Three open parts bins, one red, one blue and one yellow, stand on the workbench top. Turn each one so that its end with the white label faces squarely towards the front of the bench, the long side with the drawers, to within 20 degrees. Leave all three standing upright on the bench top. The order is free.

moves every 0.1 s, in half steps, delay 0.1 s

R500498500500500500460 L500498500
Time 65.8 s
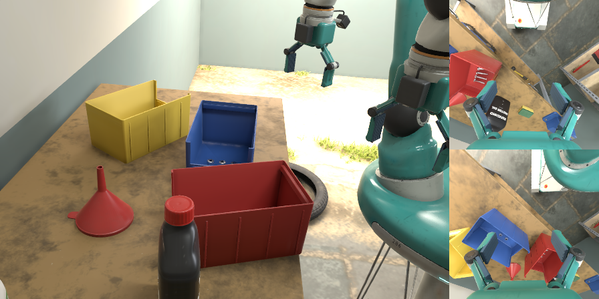C530 R551581476500600500565500424096e614523511 L571576385500600500565500424096e643528386

R496500503500504500460
R487502510500508500460
R469504522500518500460
R451510536500530500463
R436516546500540500500
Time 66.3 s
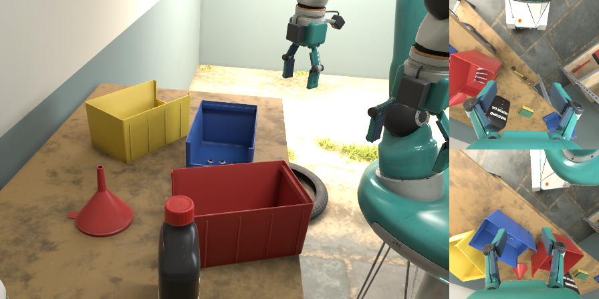C530 R545582480500600500554500416051e611522507 L571576385500600500565500424096e642528386

R425520555500546500500
R418524558502548502500
R418526558502548502500
R423528555502546502500
R427532551502544502500
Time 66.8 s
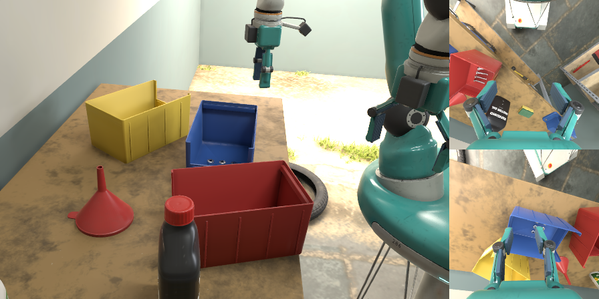C530 R523590495500600500512500401042e594523501 L571576385500600500565500424096e643528385

R438534545500538500500
R453534534500530500500
R471528523502518502500
R487520510502508502500
R496510503
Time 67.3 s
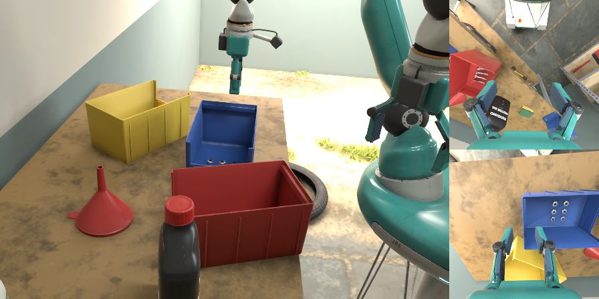C530 R512598504500600500489500401042e583527501 L571576385500600500565500424096e642528386

hold
hold
hold
hold
hold
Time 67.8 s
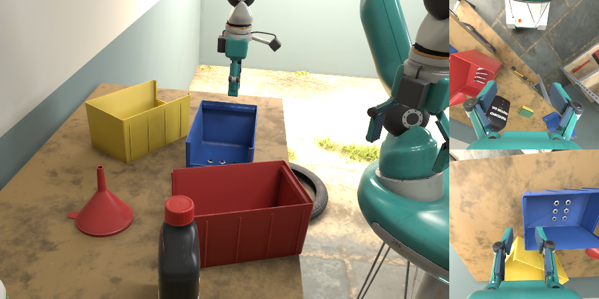C530 R512599504500600500489500401042e583527501 L571576385500600500565500424096e642528386

hold
R502496500
hold
hold
hold
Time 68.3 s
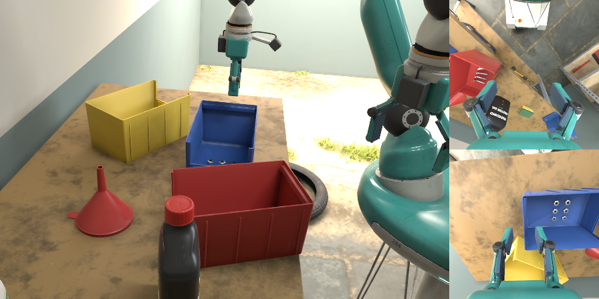C530 R512599504500600500489500401042e583527501 L571576385500600500565500424096e642528386

R498508502
R494522503500498500500
R492542503
R492560501500498500500
R496562501
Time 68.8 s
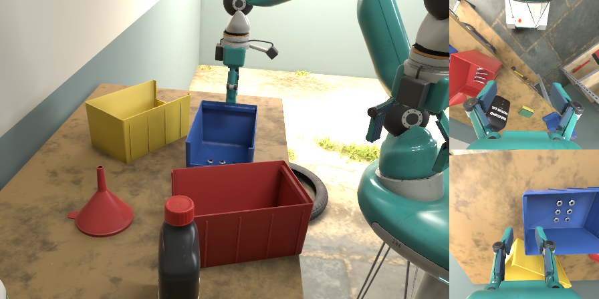C530 R510608504500600500490500400042e579529502 L571576385500600500565500424096e642528386

R500554502
R502536500
R502520500
R500508500
hold
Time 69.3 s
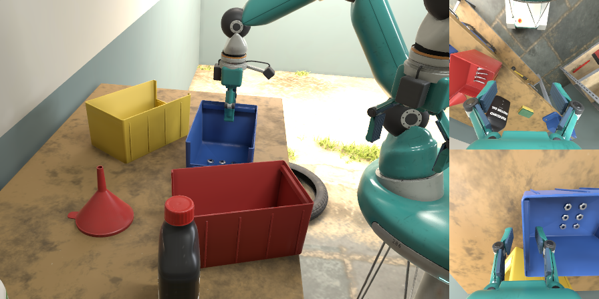C530 R510618504500600500490500400042e576530502 L571576385500600500565500424096e642528386

hold
hold
R502496500500500500460
R500498500500500500460
R500498500500500500460
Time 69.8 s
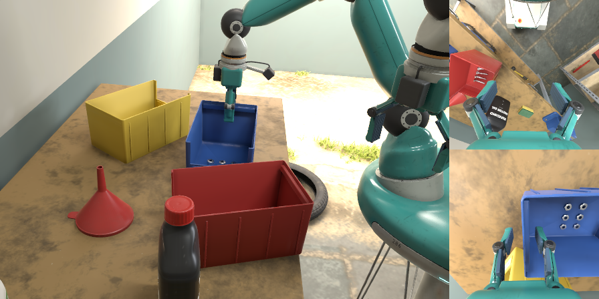C530 R510618504500600500490500400042e576530502 L571576385500600500565500424096e642528386

hold
R502498502500500500465
hold
hold
hold
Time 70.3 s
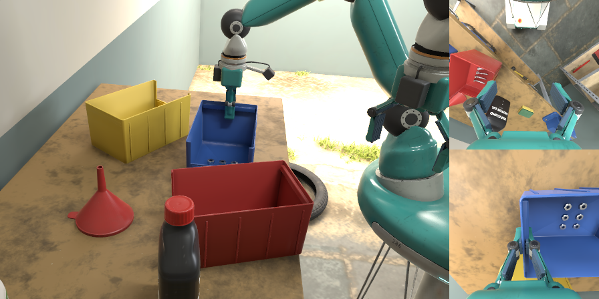C530 R510618504500600500490500400002e576530502 L571576385500600500565500424096e642528386

hold
hold
hold
hold
R500488500
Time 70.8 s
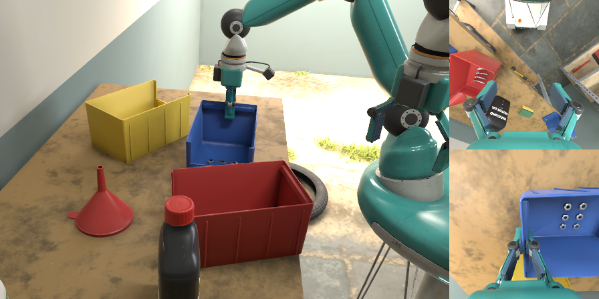C530 R510618504500600500490500401002e576530502 L571576385500600500565500424096e642528386

R498480500500496500500
R488476500500486502500
R478480501500474502500
R464484497500460500500
R455484492498450500500
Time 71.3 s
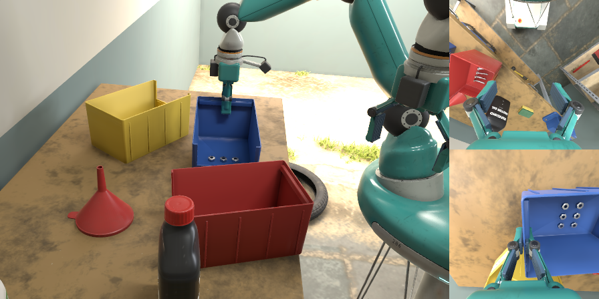C530 R505614504501600501510501400002e573532502 L571576385500600500565500424096e642528386

R451488486496444501500
R452492480496444501500
R453494474498442502500
R456494468498442502500
R460496463498442500500
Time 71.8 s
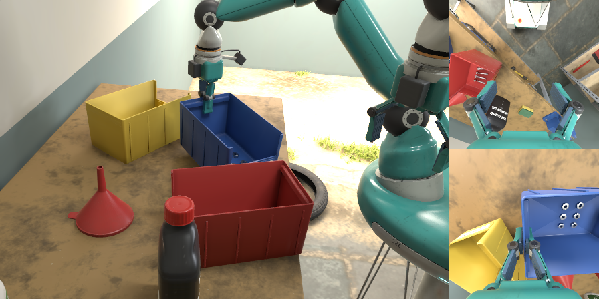C530 R492612498500600501561501421002e562538499 L571576385500600500565500424096e643528386

R465496459498442500500
R472496454496442499500
R476494451496442499500
R484494452498446498500
R490496454498452498500
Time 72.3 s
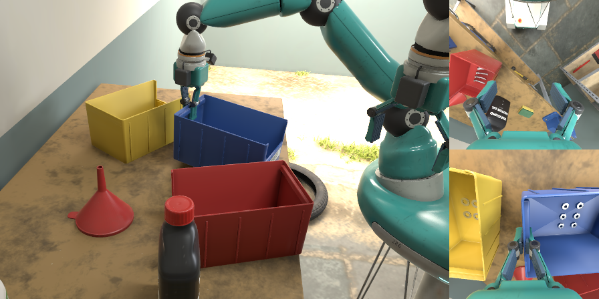C530 R484612485499600501594501465002e555544492 L571576385500600500565500424096e642528386

R495496461498460498500
R498496469498470498500
R501496480496480498500
R503496488497488496500
hold
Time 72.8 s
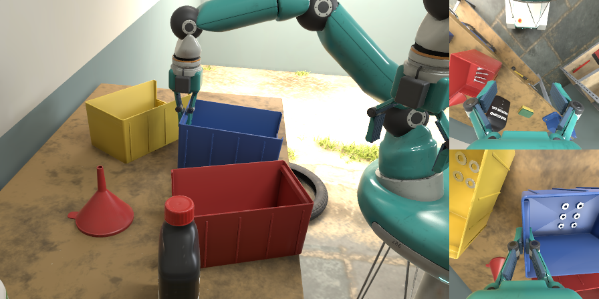C530 R482613478500600499600500491002e553545489 L571576385500600500565500424096e642528386

hold
hold
hold
hold
hold
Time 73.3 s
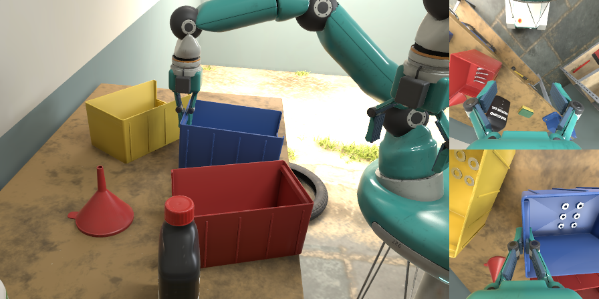C530 R483613478500600499600500491002e553545489 L571576385500600500565500424096e642528386

hold
R504504501
R504512501
R504516502501500496500
R502514502
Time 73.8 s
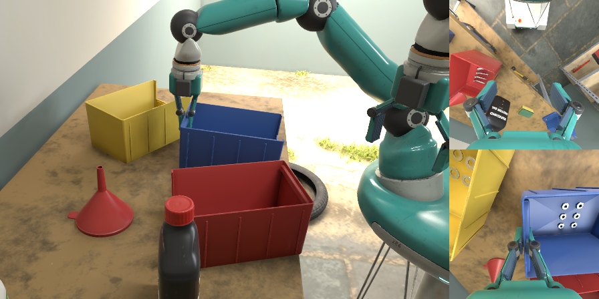C530 R483615478501600500600499491002e553546489 L571576385500600500565500424096e642528386

R500512500
R500508500
R502502500500500502500
hold
R502500500
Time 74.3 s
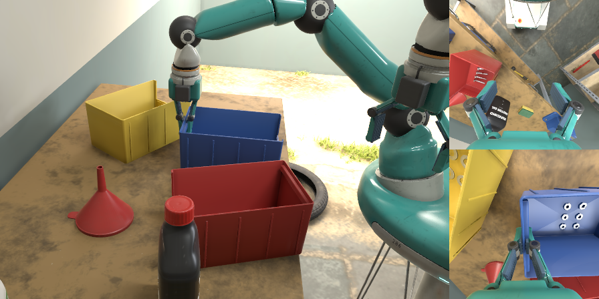C530 R483618478501600500600499491002e552546489 L571576385500600500565500424096e642528386

hold
R502500500500500502536
hold
R502498500
R500494500
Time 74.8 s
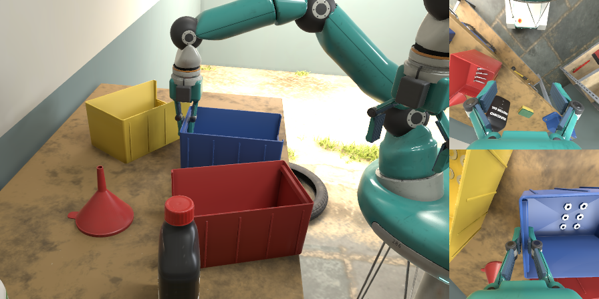C530 R483618478500600500600500491021e553546490 L571576385500600500565500424096e642528386

R500490500
R500484500
R500474500
R502448500
R499424504
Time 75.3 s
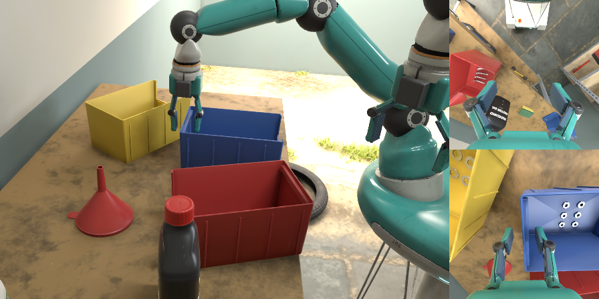C530 R483612478500600500600500491042e554545489 L571576385500600500565500424096e642528386

R488422513496512501500
R479440522490524503500
R472462529485532504500
R468478532485534506500
R468488532485534506500
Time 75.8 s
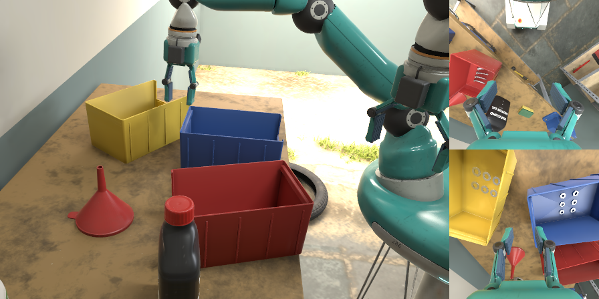C530 R477598483495599491595502470042e551548491 L571576385500600500565500424096e642528386

R468492532487534508500
R468496530489534511500
R470498528489532511500
R475502525491528511500
R479504522493522507500
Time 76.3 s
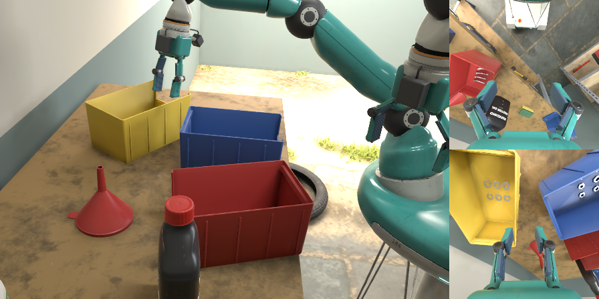C530 R469597491483597483581504442042e550551496 L571576385500600500565500424096e642528386

R488504515496514503500
R493506507498508502500
R498502504
R500500502
hold
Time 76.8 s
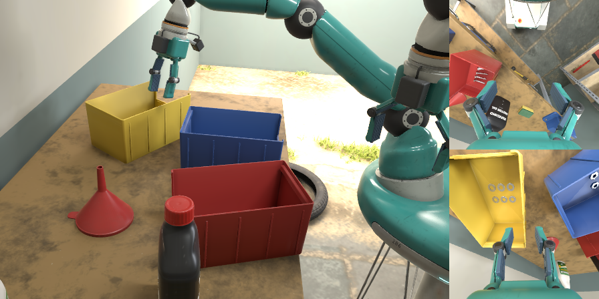C530 R466599493480596482577504436042e549552497 L571576385500600500565500424096e642528386

hold
hold
hold
R500496498
hold
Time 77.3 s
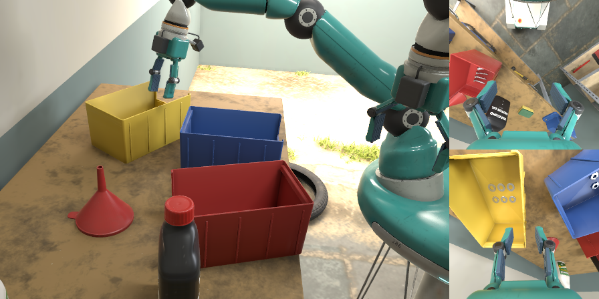C530 R466599493480596482577505436042e549552497 L571576385500600500565500424096e642528386

R500498500
hold
hold
R500508500498502498500
R500520500499502496500
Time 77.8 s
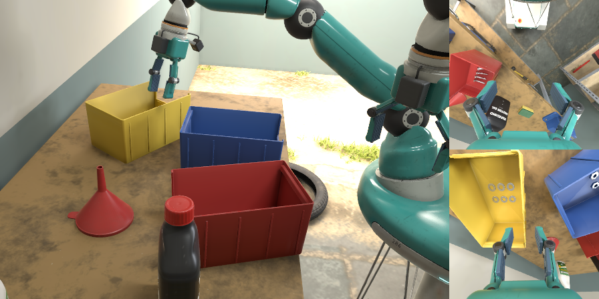C530 R466600493480596482577504436042e549552497 L571576385500600500565500424096e642528386

R498540500499502494500
R498558500499502494500
R500560500501500496500
R500550500500500498500
R502534500
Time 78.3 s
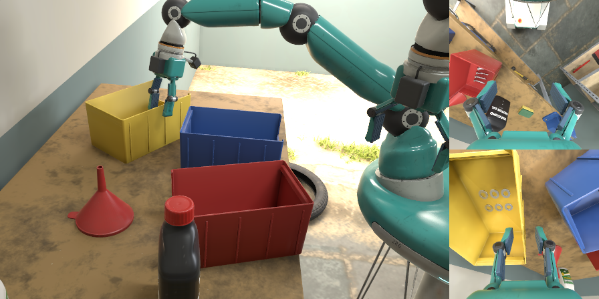C530 R466614493484597482576500435042e547556497 L571576385500600500565500424096e642528386

R502520500
hold
hold
hold
R500498502
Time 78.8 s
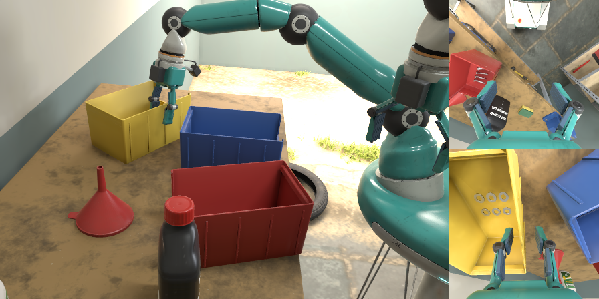C530 R466617493484597482576500435042e547556498 L571576385500600500565500424096e642528386

hold
R502498500500500500460
R502496500500500500460
R500496500500500500460
R500498500500500500466
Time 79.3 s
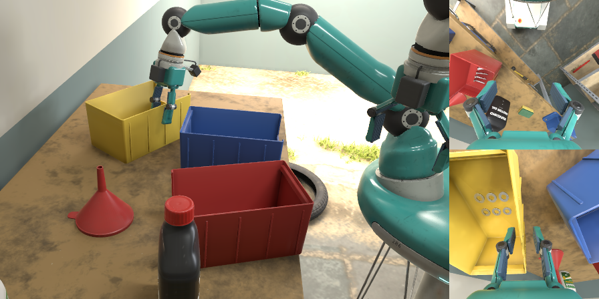C530 R466617493484597482576500435021e547556498 L571576385500600500565500424096e642528386

hold
hold
hold
hold
hold
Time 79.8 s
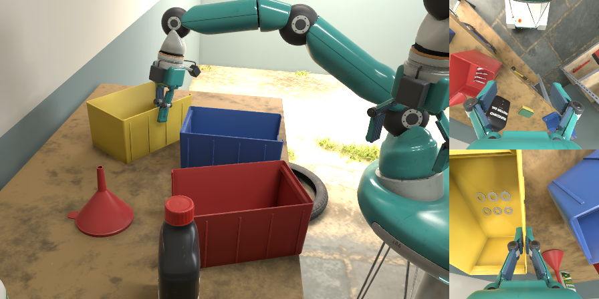C530 R466617493484597482576500435002e547556498 L571576385500600500565500424096e642528386

hold
R502488502
R502478502500502500500
R501474506500514500500
R503474510500528502500
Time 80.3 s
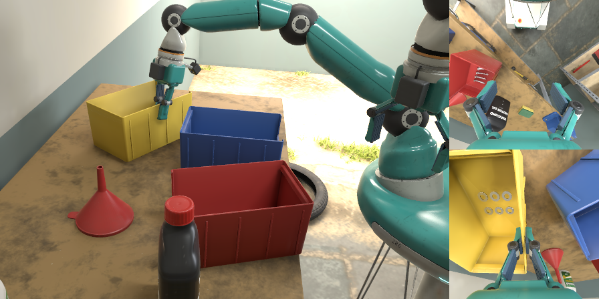C530 R466614493484597482573499432002e547555498 L571576385500600500565500424096e642528386

R502480516502542502500
R501484522502554502500
R498490528500558502500
R496492532500558502500
R493494535502556502500
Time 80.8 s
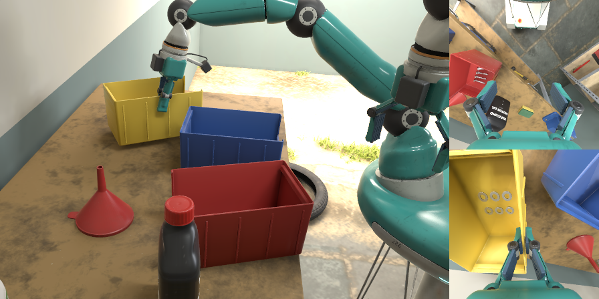C530 R466612500478597492531499405002e550551499 L571576385500600500565500424096e642528386

R493494535502552502500
R496494532502542502500
R497496526502532502500
R498496518502522500500
R500496512502514500500
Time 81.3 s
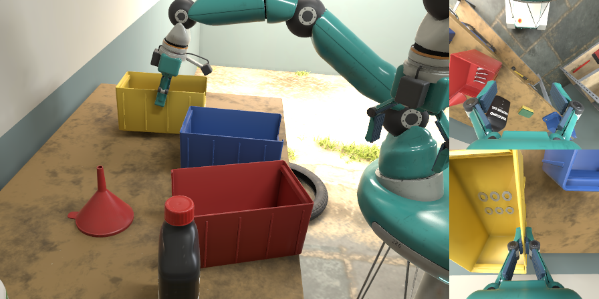C530 R464612507475597501495500400002e550552499 L571576385500600500565500424096e642528386

R501494506
hold
R502494500502500500500
hold
hold
R500502500
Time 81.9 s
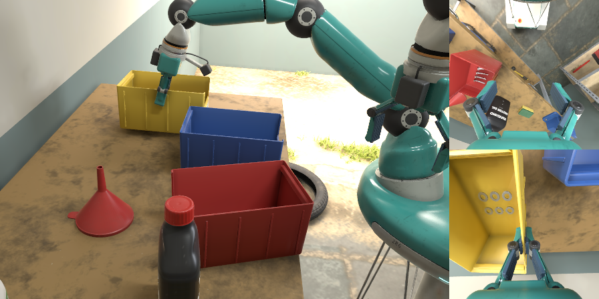C530 R464612508475597502492500400002e550552499 L571576385500600500565500424096e642528386

R502510500
R502516500
R502514500
R502510500
R500506500
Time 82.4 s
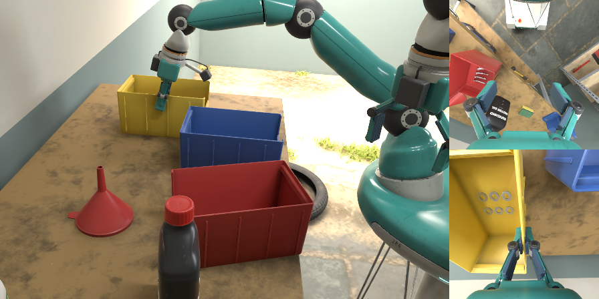C530 R464616508476597503492501400002e550552500 L571576385500600500565500424096e642528386

R500502502
R502500502
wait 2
R500500500498500500536
R500498500
R502496500
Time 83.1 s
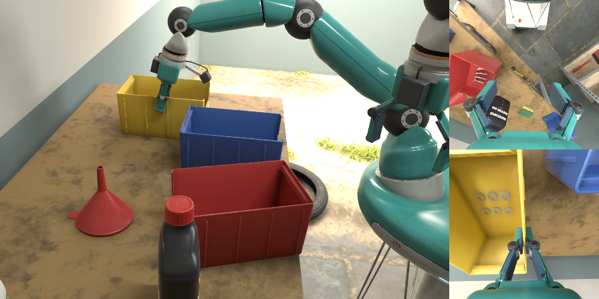C530 R464617508476597502492500400004e549553500 L571576385500600500565500424096e642528386

R502494500
R500486500
R500474502
R500452500
R502430496
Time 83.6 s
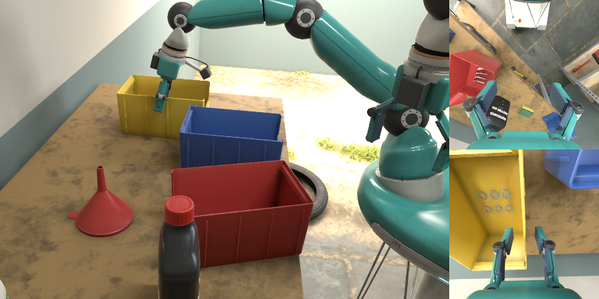C530 R464611508476597502492500400042e550552499 L571576385500600500565500424096e642528386

R515424476500498498500
R528430453501494496500
R539446432501492494500
R547464419499492492500
R549478412499490492500
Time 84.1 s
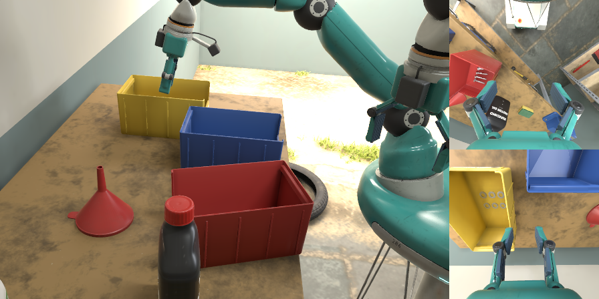C530 R472596493480598501497500400042e556544494 L571576385500600500565500424096e642528386

R549482412499490492500
R549486412499490492500
R549490412499490490500
R551492412501488490500
R552494410501488492500
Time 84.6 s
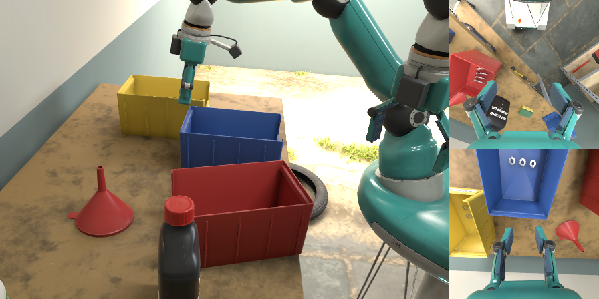C530 R485593469487599500507501400042e562536487 L571576385500600500565500424096e642528386

R550496410499490492500
R549500412499490492500
R549504412499490492500
R549504412501490492500
R549508413501490492500
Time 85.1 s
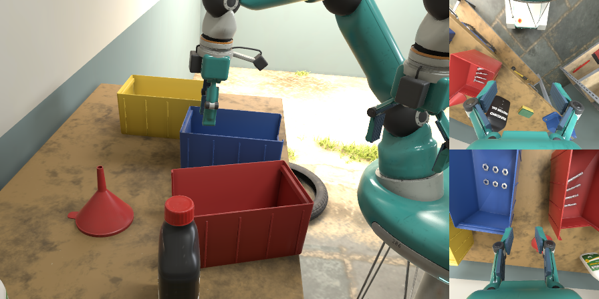C530 R499593444494600500517501401042e565534479 L571576385500600500565500424096e642528386

R546512421499490492500
R536514436499492494500
R526516451501494494500
R518516470
R510514485
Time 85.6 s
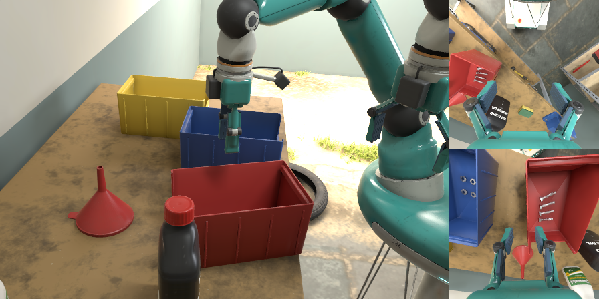C530 R508598427500600501523501403042e564535472 L571576385500600500565500424096e642528386

hold
hold
hold
hold
R498508500500498500500
R496522499500496500500
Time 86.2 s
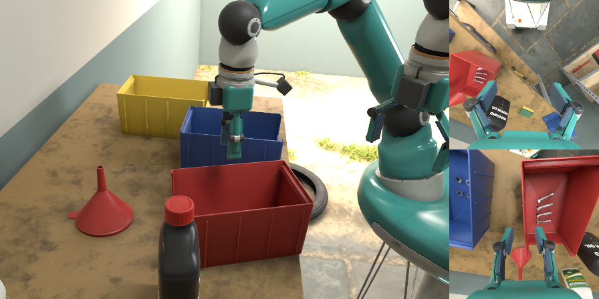C530 R508599427500600500523500403042e564535472 L571576385500600500565500424096e642528386

R496542499
R498558500500498500500
R498560500
R500552502
R502536502
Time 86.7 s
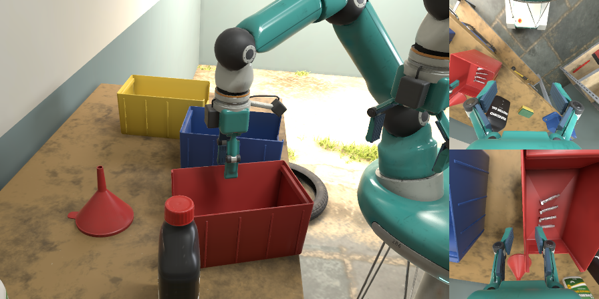C530 R507613427500600500525500403042e561538471 L571576385500600500565500424096e642528386

R502520500
R502508500
R500500500
hold
hold
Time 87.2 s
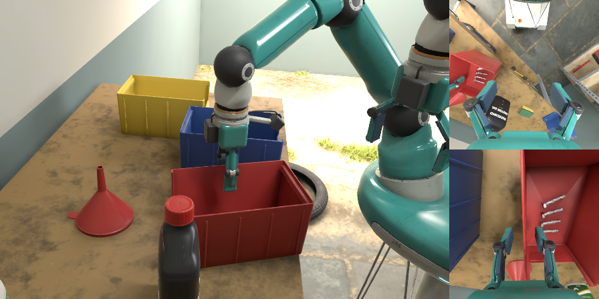C530 R507618427500600500525500403042e560538471 L571576385500600500565500424096e642528386

R502496500500500500460
R502496500500500500460
R500496500500500500460
R500498502500500500460
hold
hold
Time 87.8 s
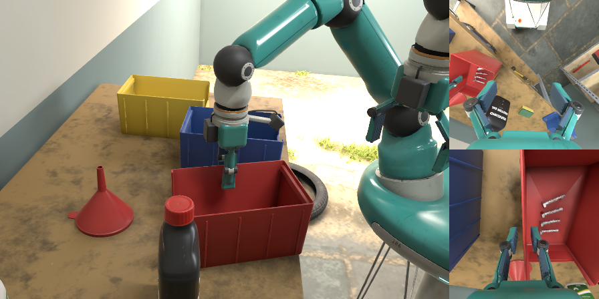C530 R507618427500600500525500403012e560538471 L571576385500600500565500424096e642528386

hold
R502496500
hold
hold
R502488500
R500478500500496500500
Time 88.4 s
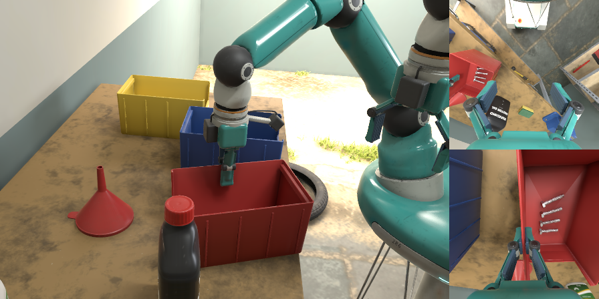C530 R507617427500600500525500403002e560538471 L571576385500600500565500424096e642528386

R492476499500484500500
R484480496500472500500
R475484489498458502500
R470484484496448499500
R470488480498444500500
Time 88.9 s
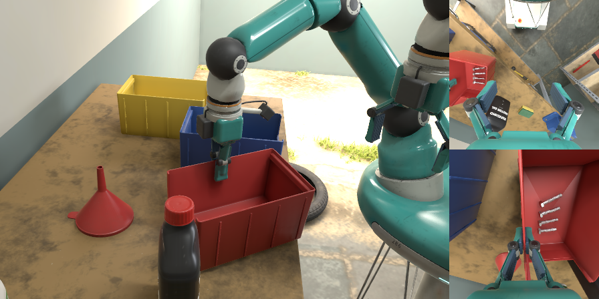C530 R502613424500600501554501416002e558541467 L571576385500600500565500424096e642528386

R472492478498442500500
R475492475498440500500
R479492471498440500500
R484494470498440500500
R486494468498440500500
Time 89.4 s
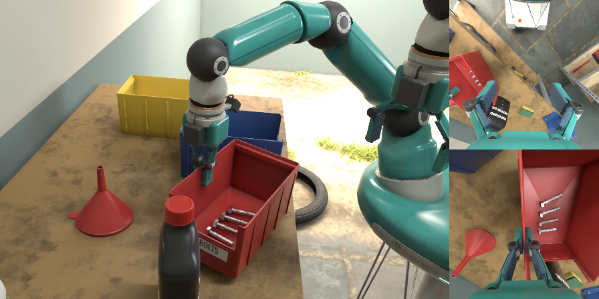C530 R495613417500600501591501459002e553548459 L571576385500600500565500424096e642528386

R490492468498440500500
R496492467498440498500
R502494466498440498500
R504494466498442500500
R510494469500442500500
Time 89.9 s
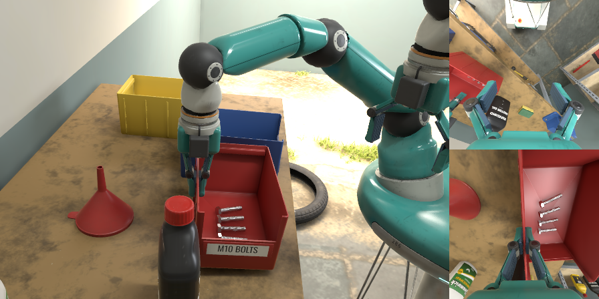C530 R493612407499600500599501516002e551554452 L571576385500600500565500424096e642528386

R514494470500440498500
R518494470501440496500
R522494472501442496500
R525494475500442498500
R529494479500440498500
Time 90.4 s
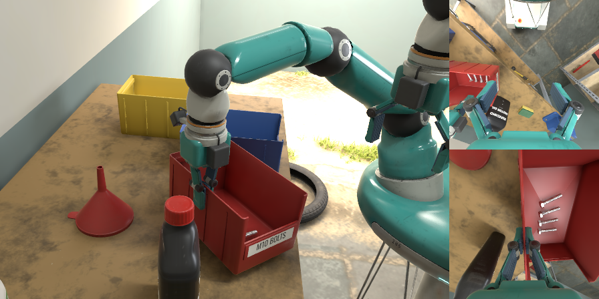C530 R498612399500600500574500567002e553556446 L571576385500600500565500424096e642528386

R532494484500440498500
R534494486502442498500
R534494490502446498500
R533494494502450498500
R528494500502458498500
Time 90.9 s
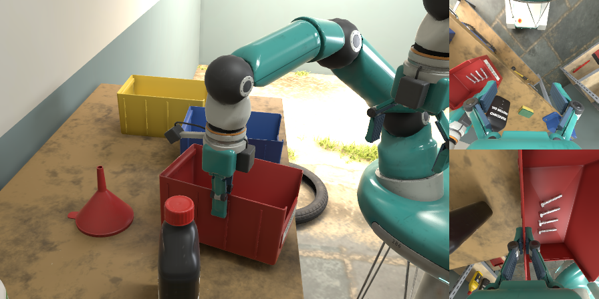C530 R506613395500600500528500596002e556551447 L571576385500600500565500424096e642528386

R522494503502468498500
R514494502502478500500
R510494501502486500500
hold
hold
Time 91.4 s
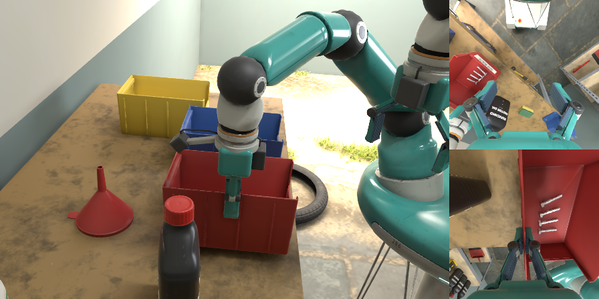C530 R509613395501600500509500600002e558548448 L571576385500600500565500424096e642528386

R502494502504500501500
hold
hold
R502502500
R502510500
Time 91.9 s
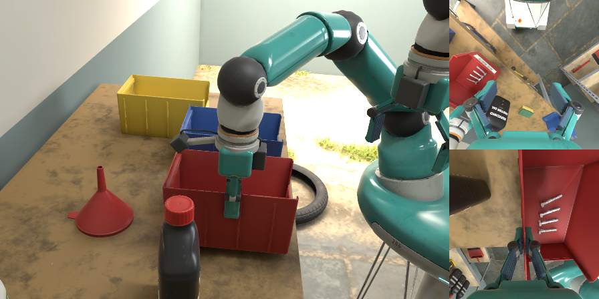C530 R509613395500600500509500600002e558549448 L571576385500600500565500424096e642528386

R502516502
R502514502
R504510502
R504506501500500500500
hold
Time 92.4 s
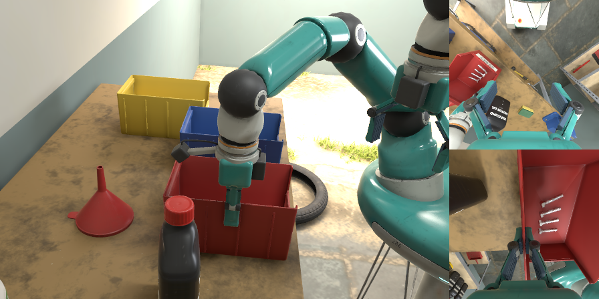C530 R510618395500600501509499600002e557549448 L571576385500600500565500424096e642528386

R500498502
hold
hold
R500500502498500500536
R500498502
R500496502
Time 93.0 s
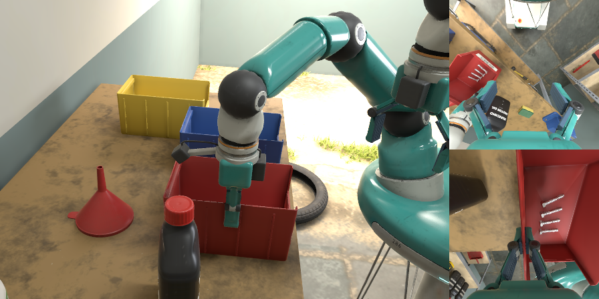C530 R509618395500600500509500600003e557549448 L571576385500600500565500424096e642528386

R502494500
R502486500
R502478500
R502456500
R504434502
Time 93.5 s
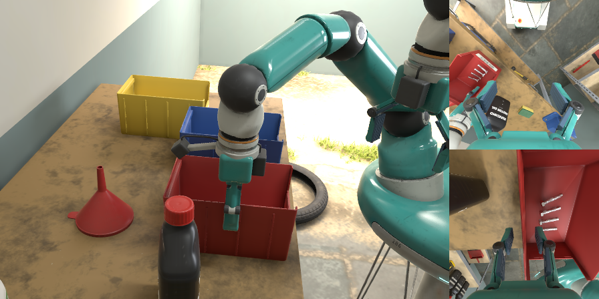C530 R509613395500600500509500600042e558548448 L571576385500600500565500424096e642528386

R511416507
R518408516
R527412524
R535422527
R533436524
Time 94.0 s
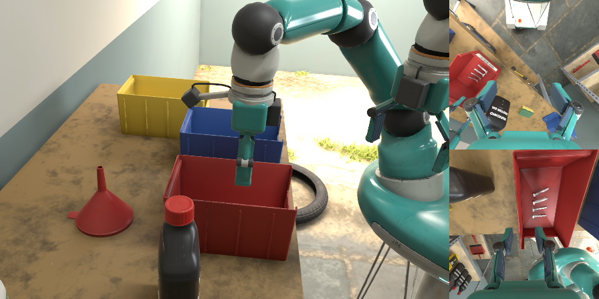C530 R515590400500600500509500600042e564541452 L571576385500600500565500424096e642528386

R526450521
R516468514
R511480507
R505488505
hold
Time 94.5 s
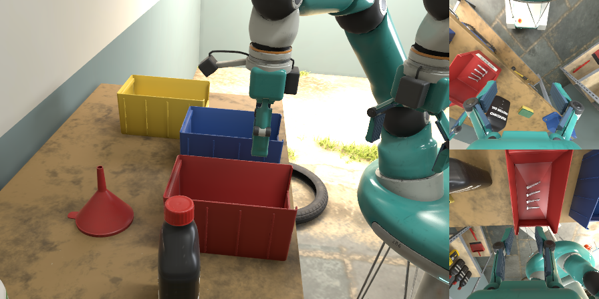C530 R519582403500600500509500600042e567537456 L571576385500600500565500424096e642528386

hold
hold
hold
R502498500
hold
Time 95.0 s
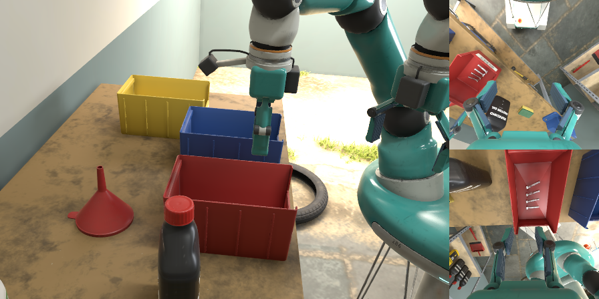C530 R519582403500600500509500600042e567537455 L571576385500600500565500424096e642528386

hold
hold
hold
hold
hold
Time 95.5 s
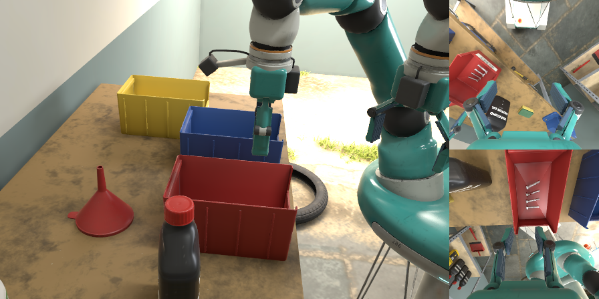C530 R519582403500600500509500600042e567537456 L571576385500600500565500424096e642528386

done
